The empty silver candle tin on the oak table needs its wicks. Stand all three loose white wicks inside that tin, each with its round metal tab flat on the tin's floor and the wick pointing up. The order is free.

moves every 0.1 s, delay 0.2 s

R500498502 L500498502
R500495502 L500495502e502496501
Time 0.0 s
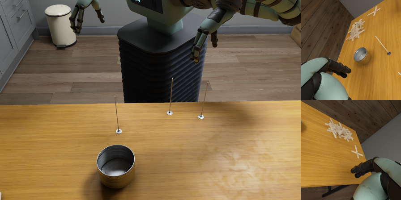C541 R452587441500600500433500426081t513490603i518589604m503590605e419522512 L537585401500600500567500574080t513510603i518411604m503411605e612575448

R501487502499500500500e506487503 L501487502499500500500e503484503
R502478503e511476506 L502479503e504473504
R502473504499500501500e511473506 L502473504e504469503
R500471503e510474506 L501471503500500501500e502468501
R499477501e508478504 L499476501e502472500
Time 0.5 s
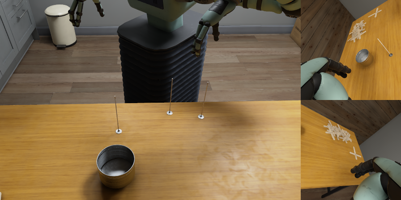C541 R453578442499600499433499426081t513490603i518589604m503590605e422512515 L538577402500600499567501574080t513510603i518411604m503411605e613565449

R498482500e507481502 L498481500e501476500
R498483500e507481502 L498482500e501477500
R499484500501500499500e507482501 L499483501e501478500
R500487501e506484499 L500486501500500499500e501479500
R499495501e503491498 L500494501e499487500
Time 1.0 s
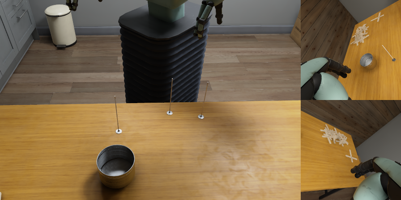C541 R452568441499600500433499426081t513490603i518589604m503590605e425503517 L537567401499600500567501574080t513510603i518411604m503411605e614553450

hold
hold
hold
hold
hold
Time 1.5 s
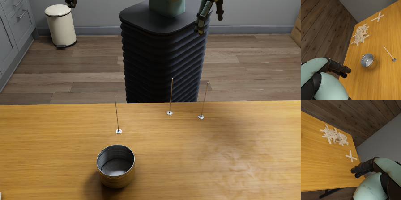C541 R452567441500600500433500426081t513490603i518589604m503590605e427498517 L537566401500600500567500574080t513510603i518411604m503411605e615547450

Li499500500m500506500
Li498500500m500528495
L500498501i496500500m501547477
Li496500500m502543464
Lm503524467
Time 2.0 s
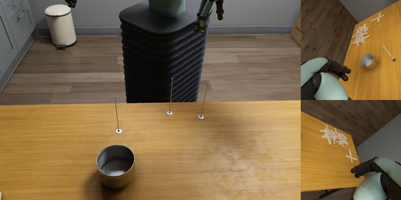C541 R452567441500600500433500426081t513490603i518589604m503590605e427498517 L537565401500600500567500574078t513510603i516411604m503429603e615547450

Lm502508481
hold
Lm500501495
L500499502t500498501i500503501
L502505502500501500500t500492501i500509501
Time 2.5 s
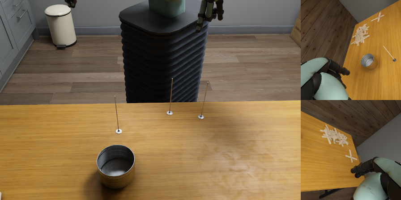C541 R452567441500600500433500426081t513490603i518589604m503590605e427498517 L537566401500600500567500574060t513510603i513412604m506464566e615547450

L505514501500503500500t500488501i500512501m500500499
L508524501500507500500t500488501i500510500
L511532502500511500500
L512538502500513500500t500495499i500506499
L513540501500514500500t500497498i500510499
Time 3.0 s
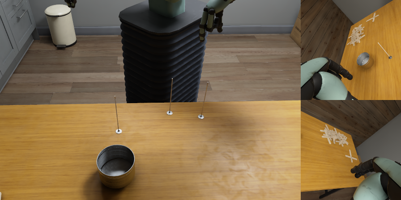C541 R452567441500600500433500426081t513490603i518589604m503590605e427498517 L540574401500600500573500568040t513498606i513426606m505464563e616552452

L514540501500515500500t500493499i500511500
L516540502500515500500t500490500i500512500
L517536502500513500500t500489500i500505500
L518531501499511500500t500489500i500505500e498526513
L517521501499507500500t499500500e498520511
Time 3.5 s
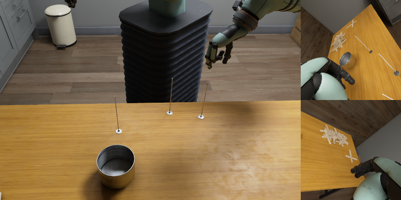C541 R452567441500600500433500426081t513490603i518589604m503590605e427498517 L548597401500600501589500546024t513488605i513440606m505464563e619569460

L514511501t500493498i501513497m500500498
L508504502t500499500i500502500m500500499
L502499502500500499500t500496500
Lt500491499i500505499
Lt502479494i503518493m500500498
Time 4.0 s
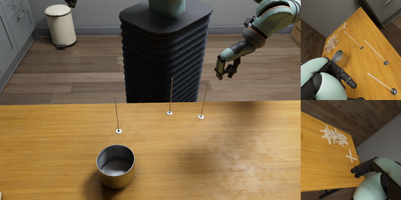C541 R452567441500600500433500426081t513490603i518589604m503590605e427498517 L555606401499600500592501539012t513480604i514447605m505464562e618578466

Lt500500501i499497500m500500501
Lt499506501
L500497502
L500496502t500505501i499495501
hold
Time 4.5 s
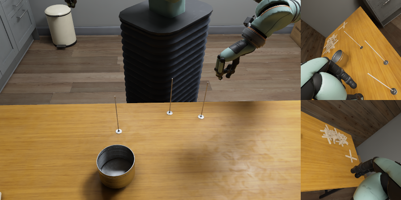C541 R452567441500600500433500426081t513490603i518589604m503590605e427498517 L555606401500600500592500539007t513475604i513446605m505464562e618577466

hold
L494500503
L487504505
L481509507
L478512508
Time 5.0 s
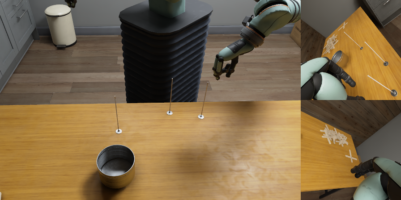C541 R452567441500600500433500426081t513490603i518589604m503590605e427498517 L553606402500600500592500539012t513478605i513444605m505464563e618577466

L482514506
L490515504
L496514503
L499511502
L500505502
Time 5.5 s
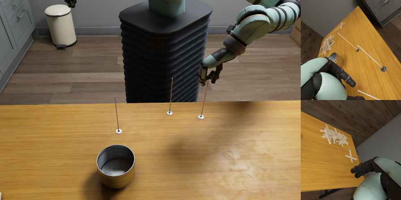C541 R452567441500600500433500426081t513490603i518589604m503590605e427498517 L544615404500600500592500539012t513478605i513444605m505464563e616581464

hold
hold
hold
Lt501489500i505510500
hold
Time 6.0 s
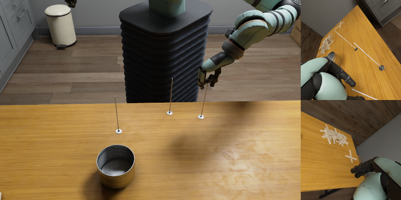C541 R452567441500600500433500426081t513490603i518589604m503590605e427498517 L544617404500600500592500539012t513478605i513444605m505464563e615583465

Li503511499
Li501506499
hold
hold
hold
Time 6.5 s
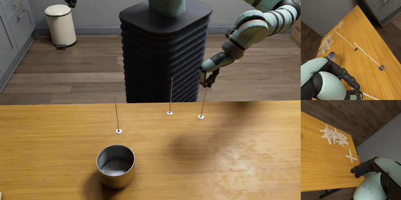C541 R452567441500600500433500426081t513490603i518589604m503590605e427498517 L544617404500600500592500539000t514468605i518455605m505464563e615583465

hold
hold
L501492501
L500485501
L498478500e501490492
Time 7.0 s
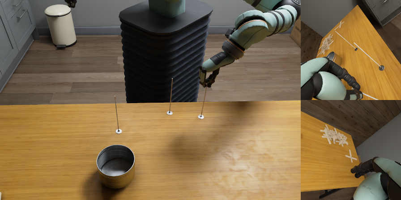C541 R452567441500600500433500426081t513490603i518589604m503590605e427498517 L544617404500600500592500539000t514468605i518456605m505464563e615583465

L496473497e499487487
L490471491e496483479
L483471486
L476474479
L470479474
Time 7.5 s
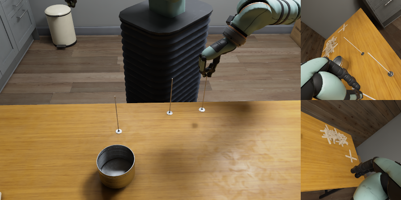C541 R452567441500600500433500426081t513490603i518589604m503590605e427498517 L541604401500600500592500538000t514468605i518456605m505464563e615576459

L467485471
L466489470e471486463
L465493469
L465496469
L465497469
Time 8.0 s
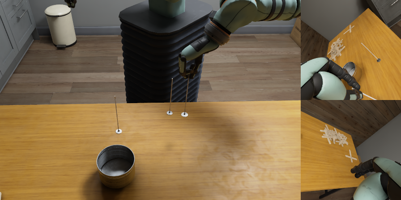C541 R452567441500600500433500426081t513490603i518589604m503590605e427498517 L524596385501600501592499538000t514468605i518456605m505464563e605565438

L465498469
L465499469
L464499470
L463498470
L464498471
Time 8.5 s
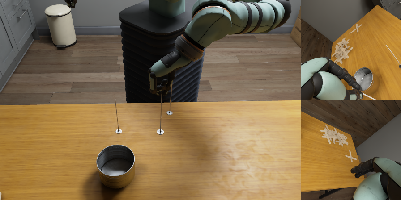C541 R452567441500600500433500426081t513490603i518589604m503590605e427498517 L506596367500600501592499539000t514468605i518456605m505464563e584566423

L465499472
L466500473
L471499477
L476499482
L482499488
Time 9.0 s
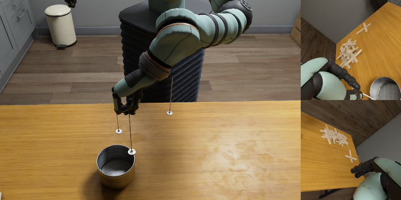C541 R452567441500600500433500426081t513490603i518589604m503590605e427498517 L488595350500600501592500539000t514468605i518456605m505464563e556567414

L488499493
L493499497
L497499501
hold
hold
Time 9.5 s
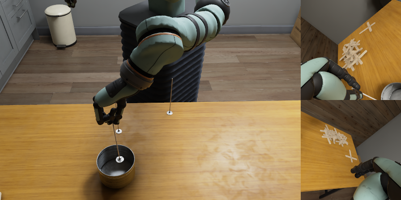C541 R452567441500600500433500426081t513490603i518589604m503590605e427498517 L481596344500600500592500539000t514468605i518456605m505464563e540562412

hold
hold
L500498503
hold
hold
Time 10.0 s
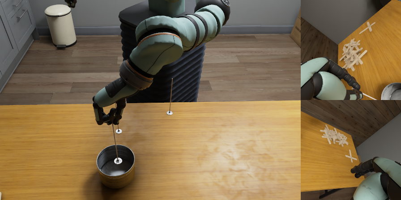C541 R452567441500600500433500426081t513490603i518589604m503590605e427498517 L481596344500600500592500539000t514468605i518456605m505464563e540563413

hold
L500508504
L500519505
L501530504
L501536504
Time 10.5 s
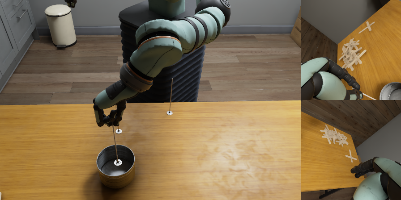C541 R452567441500600500433500426081t513490603i518589604m503590605e427498517 L481600344500600500592500539000t514468605i518456605m505464563e541565413

L500530504
L500521503
L500515502
L500509502
L500503502
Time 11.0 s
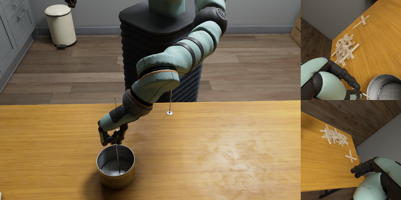C541 R452567441500600500433500426081t513490603i518589604m503590605e427498517 L481615345500600500592500539000t514468605i518456605m505464563e541572415

hold
hold
Lt499503499i497497500
L500496503t498510499i494488500
L500489503t499511499i494485500
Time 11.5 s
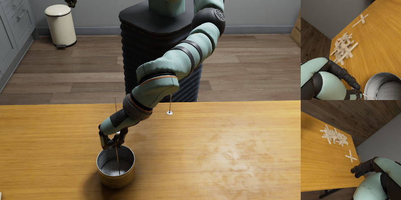C541 R452567441500600500433500426081t513490603i518589604m503590605e427498517 L481617345500600500592500539000t514468605i518456605m505464563e540573415

L501480503t500508500i497490500
L505471508i499497500
L510467516500501500500
L518474528500503500500
L524483539500504500500
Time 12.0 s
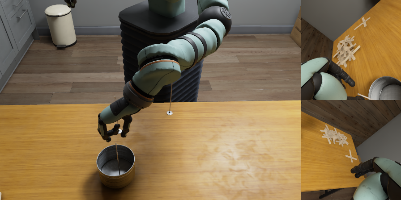C541 R452567441500600500433500426081t513490603i518589604m503590605e427498517 L482608347500600500592500538012t513478604i512443605m505464563e544571414

L527492544501505500500t500499500
L528497546501505500500
L527499545501505500500
L527500545502505500500
L527500545502505500500
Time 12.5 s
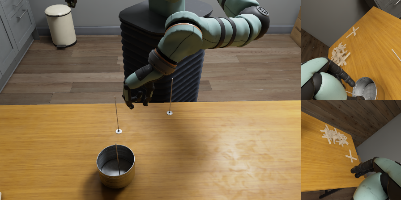C541 R452567441500600500433500426081t513490603i518589604m503590605e427498517 L497603370500600499595500530012t513478604i512443605m505464563e576572420

L527500545501505500500
L528500545501505500500e537492522
L528501545501505500500
L526503543501504500500
L524503540501503500500
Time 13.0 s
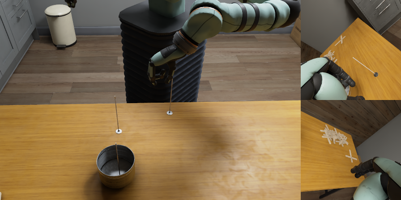C541 R452567441500600500433500426081t513490603i518589604m503590605e427498517 L510603392500600499597501523012t513478604i512443605m505464563e594568430

L519504531501502499500
L513504521
L507502511
hold
hold
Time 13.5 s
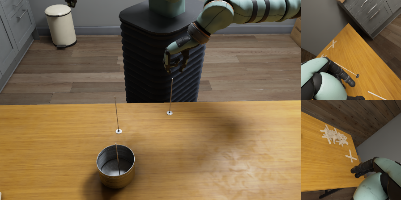C541 R452567441500600500433500426081t513490603i518589604m503590605e427498517 L520606409500600500598500519012t513478604i512443605m505464563e608567443

hold
L500498502
hold
L498501502
L495508502
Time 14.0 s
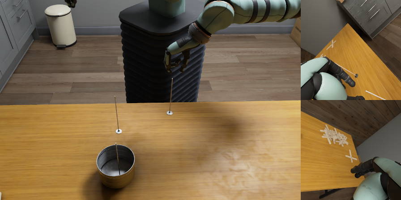C541 R452567441500600500433500426081t513490603i518589604m503590605e427498517 L520606409500600500598500519012t513478604i512443605m505464563e608567443

L494514502500501501500e495515499
L496518501
L498518501
L500514502
L500508502
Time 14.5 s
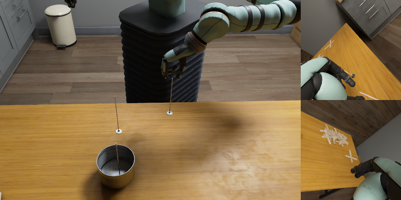C541 R452567441500600500433500426081t513490603i518589604m503590605e427498517 L518613409500600500598500518012t513478604i512443605m505464563e606572443

hold
L500499501
hold
hold
hold
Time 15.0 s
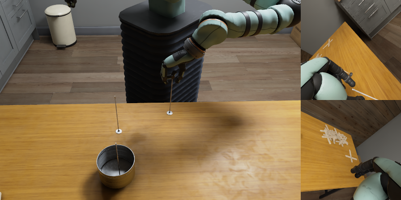C541 R452567441500600500433500426081t513490603i518589604m503590605e427498517 L517617409500600500598500518012t513478604i512443605m505464563e606575443

hold
L500498501
hold
hold
Lt500495500i504503500
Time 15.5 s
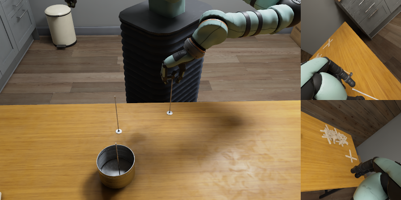C541 R452567441500600500433500426081t513490603i518589604m503590605e427498517 L518617409500600500598500518012t513478604i512443605m505464563e606575443

Lt501489500i505509500
Li504510500
Li502510499
Lt500497500
hold
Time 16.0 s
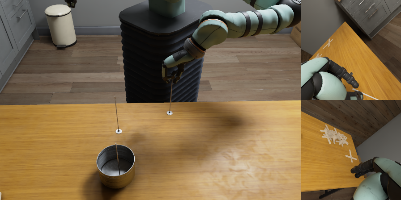C541 R452567441500600500433500426081t513490603i518589604m503590605e427498517 L518617409500600500598500518000t514469604i517452605m505464563e606574443

hold
hold
hold
hold
L500492501
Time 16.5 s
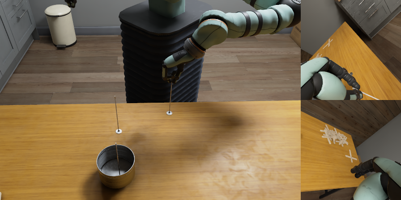C541 R452567441500600500433500426081t513490603i518589604m503590605e427498517 L518617409500600500598500518000t514468605i518455604m505464563e606574443

L500485501
L499478499
L497473496500499500500
L492471490500498500500
L487471482500497500500e487484482
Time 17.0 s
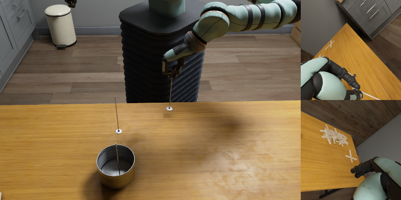C541 R452567441500600500433500426081t513490603i518589604m503590605e427498517 L517610408500600500598500518000t514468605i518455604m505464563e606571442

L482474474500496500500e479486477
L478479468499496500500e474490475
L476485464499496500500e469499475
L475489463500496500500e465508476
L474493463499495500500
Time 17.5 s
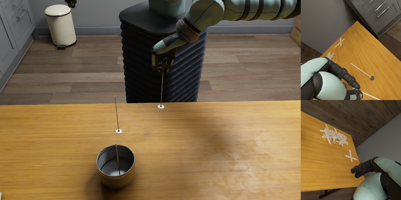C541 R452567441500600500433500426081t513490603i518589604m503590605e427498517 L507597392500600500597500525000t514468605i518455604m505464563e594562429

L474497462499495500500
L474498462499495500500
L474499463499495500500
L474499464499496500500
L476499466498496500500
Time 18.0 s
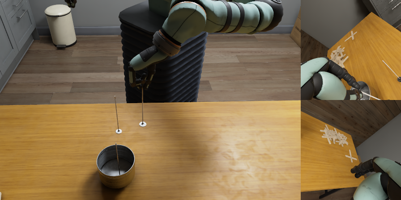C541 R452567441500600500433500426081t513490603i518589604m503590605e427498517 L495595372500600501594499533000t514468605i518455604m505464563e577566419

L479499471
L483499477499498500500
L487499483
L491499489
L496500496
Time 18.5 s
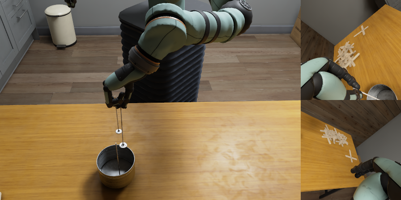C541 R452567441500600500433500426081t513490603i518589604m503590605e427498517 L484595355500600501593499538000t514468605i518455604m505464563e556567414

L499499500
hold
hold
hold
hold
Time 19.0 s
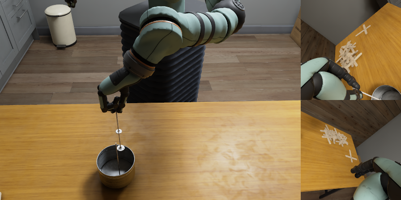C541 R452567441500600500433500426081t513490603i518589604m503590605e427498517 L482595352500600500593499538000t514468605i518455604m505464563e551566413

hold
hold
L500498502
hold
hold
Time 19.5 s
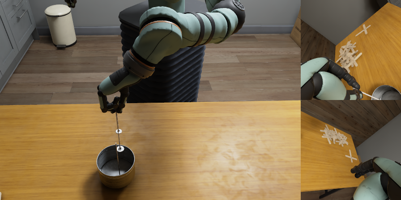C541 R452567441500600500433500426081t513490603i518589604m503590605e427498517 L482595352500600500592499538000t514468605i518455604m505464563e551566413

hold
L500500502
L500508502
L500518502
L500529502
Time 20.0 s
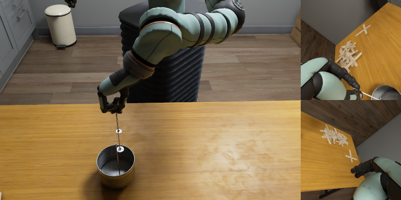C541 R452567441500600500433500426081t513490603i518589604m503590605e427498517 L482596352500600500592500538000t514468605i518455604m505464563e551567413

L500536502
L499531502
L500522502
L500514503
L500509502
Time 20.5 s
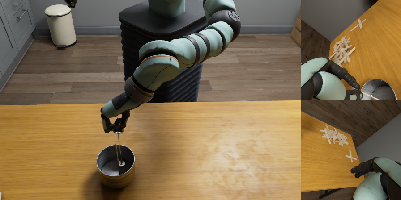C541 R452567441500600500433500426081t513490603i518589604m503590605e427498517 L482613352500600501592499538000t514468605i518455604m505464563e550574415

L500504502
hold
hold
hold
Lt499508500i495491501
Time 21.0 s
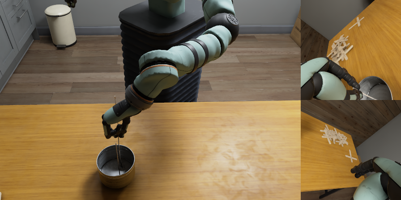C541 R452567441500600500433500426081t513490603i518589604m503590605e427498517 L482617353500600500592499538000t514468605i518456604m505464563e550576416

L500496501t499513500i493485501
L500489501
L500481503499499500500t500505500i498494500
L500472508499497500500i501500500
L500467514500494500500t500499500
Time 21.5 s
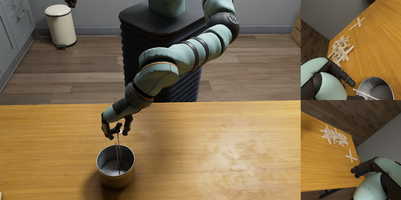C541 R452567441500600500433500426081t513490603i518589604m503590605e427498517 L482615352500600500592499538013t513479605i512442605m505464563e550576416

L498474526500489500500i500501500
L497485538500485501500
L497494545501484501500
L497500546501484501500
L496503544500484500500
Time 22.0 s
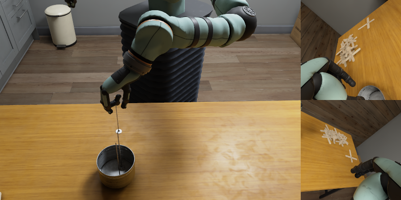C541 R452567441500600500433500426081t513490603i518589604m503590605e427498517 L480603368500600499582500558012t513478605i513443605m505464563e563571416

L496505541500485500500
L497504532501490500500
L498503523
L499502513501499500500
hold
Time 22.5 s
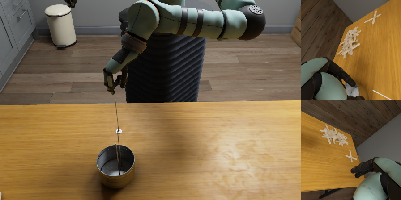C541 R452567441500600500433500426081t513490603i518589604m503590605e427498517 L479605386500600499568501574012t513478605i513443605m505464563e567572417

hold
hold
L497504500
L494510499
L494516499500501500500
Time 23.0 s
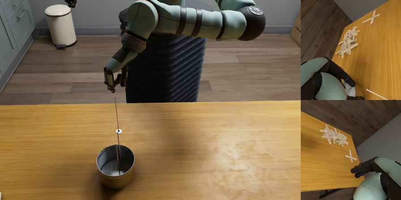C541 R452567441500600500433500426081t513490603i518589604m503590605e427498517 L478606387500600500567500574012t513478605i513443605m505464563e567572417

L496519500
L499516500
L500511502
L501505502
hold
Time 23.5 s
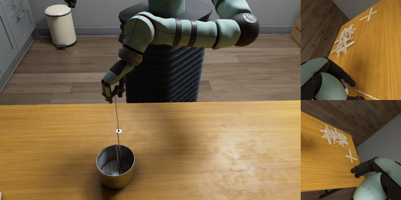C541 R452567441500600500433500426081t513490603i518589604m503590605e427498517 L476616386500600500568500573012t513478605i513443605m505464563e565577418

L500498501
hold
Lt501494500i504503500
Lt501489500i505511500
hold
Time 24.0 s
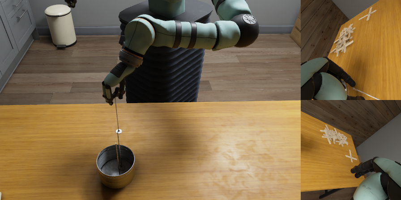C541 R452567441500600500433500426081t513490603i518589604m503590605e427498517 L476617387500600500568500573012t513478605i513443605m505464563e565578419

Li502510499
hold
Li500503499
hold
hold
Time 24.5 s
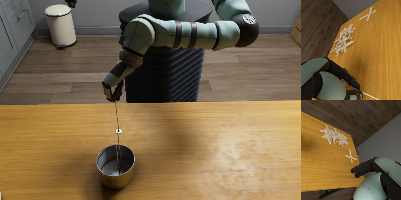C541 R452567441500600500433500426081t513490603i518589604m503590605e427498517 L476617387500600500568500573000t514468605i518455605m505464563e565578419

hold
hold
hold
L500492502
L500484501
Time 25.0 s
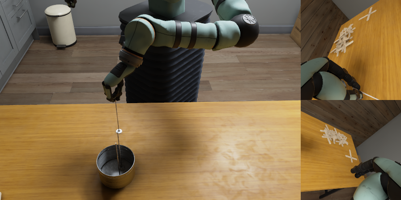C541 R452567441500600500433500426081t513490603i518589604m503590605e427498517 L476617386500600500568500573000t514468605i518456605m505464563e565578419

L500477500
L499473500500499500500
L498468496500495500500
L497466490500491500500e486488494
L494470482500489499500
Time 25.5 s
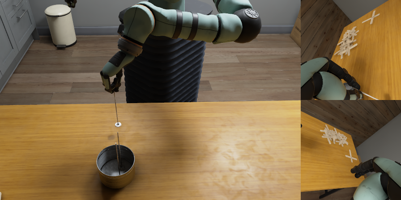C541 R452567441500600500433500426081t513490603i518589604m503590605e427498517 L476607386500600500567500574000t514468605i518456605m505464563e565574417

L491477474500488500500
L489487466500487500500
L489494459499487500500
L493498457499487500500
L499499460499487500500
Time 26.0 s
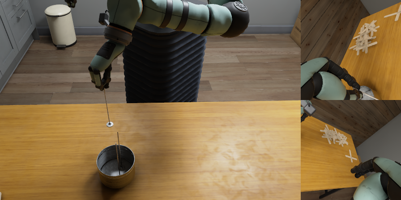C541 R452567441500600500433500426081t513490603i518589604m503590605e427498517 L472595371500600501549499587000t514468605i518456605m505464563e554568414

L504498466499489500500
L508498473498493500500
L508499480498496500500
L507499487
L504498495
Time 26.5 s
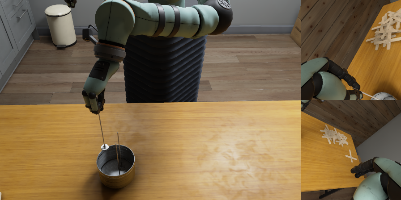C541 R452567441500600500433500426081t513490603i518589604m503590605e427498517 L473595352500600501532499595000t514468605i518456605m505464563e543566413

hold
hold
hold
hold
hold
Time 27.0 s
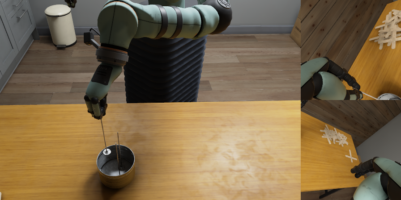C541 R452567441500600500433500426081t513490603i518589604m503590605e427498517 L474595349500600500531500595000t514468605i518456605m505464563e542565413

hold
hold
L500498501
hold
L500498502
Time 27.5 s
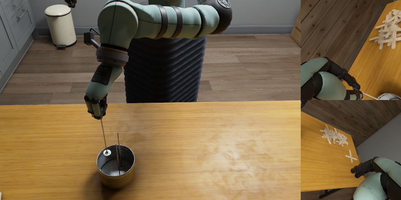C541 R452567441500600500433500426081t513490603i518589604m503590605e427498517 L474595349500600500531500595000t514468605i518456605m505464563e542565413

hold
hold
hold
hold
hold
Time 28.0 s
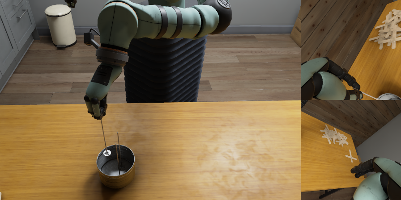C541 R452567441500600500433500426081t513490603i518589604m503590605e427498517 L474595349500600500531500595000t514468605i518456605m505464563e542565413

L500508501
L500519501
L500530501
L500536501
L500532501
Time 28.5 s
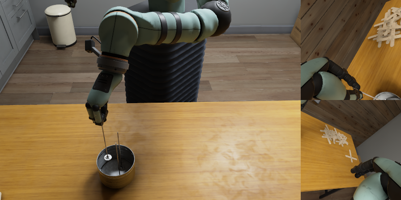C541 R452567441500600500433500426081t513490603i518589604m503590605e427498517 L474601348500600500531500595000t514468605i518456605m505464563e542567413

L500522502
L500514502
L500509502
L500504502
hold
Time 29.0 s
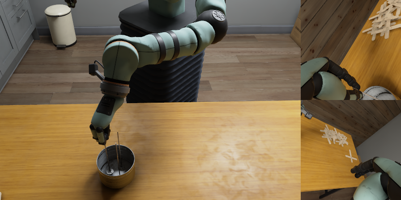C541 R452567441500600500433500426081t513490603i518589604m503590605e427498517 L474617348500600500531500595000t514468605i518456605m505464563e542575415

hold
hold
Lt499506500i495492501
L500497502t499512499i493485500
L500490502t499512499i494486500
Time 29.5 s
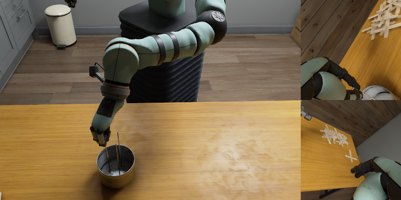C541 R452567441500600500433500426081t513490603i518589604m503590605e427498517 L474617348500600500531500595000t514468605i518456605m505464563e542575415

L501481502t500506500i498493500
L501472502i500499500
L501466505
L504462513t500499500
L508463523
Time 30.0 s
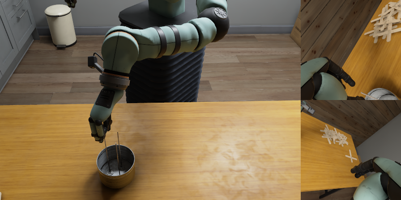C541 R452567441500600500433500426081t513490603i518589604m503590605e427498517 L474608349500600500531500595013t513479605i512442605m505464563e542572415

L512469532e523489497
L514476538
L515482539
L514486536
L510491529
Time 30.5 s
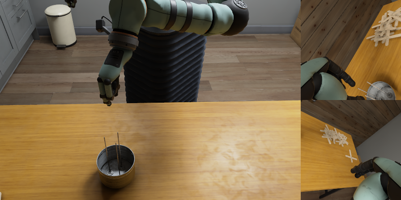C541 R452567441500600500433500426081t513490603i518589604m503590605e427498517 L480593363500600499531501595012t513478605i512443605m505464563e554566413

L506494520
L503496511
hold
hold
hold
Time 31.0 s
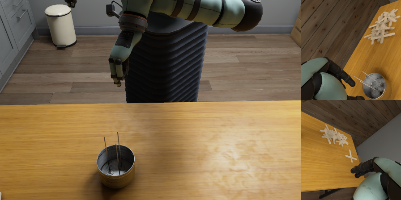C541 R452567441500600500433500426081t513490603i518589604m503590605e427498517 L484589374500600500531500595012t513478605i512443605m505464563e562564414

hold
hold
hold
hold
hold
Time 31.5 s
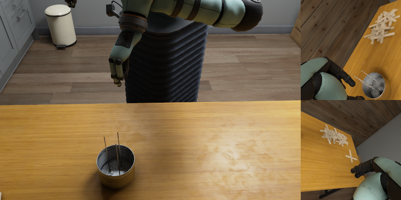C541 R452567441500600500433500426081t513490603i518589604m503590605e427498517 L484590374500600500531500595012t513478605i512443605m505464563e562563414

hold
hold
hold
hold
hold
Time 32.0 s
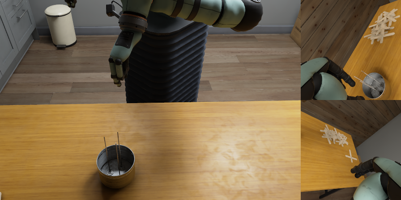C541 R452567441500600500433500426081t513490603i518589604m503590605e427498517 L484590374500600500531500595012t513478605i512443605m505464563e562563414

hold
hold
hold
hold
hold
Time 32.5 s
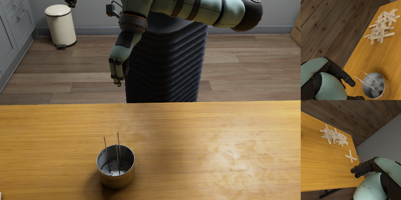C541 R452567441500600500433500426081t513490603i518589604m503590605e427498517 L484590374500600500531500595012t513478605i512443605m505464563e562563414

done
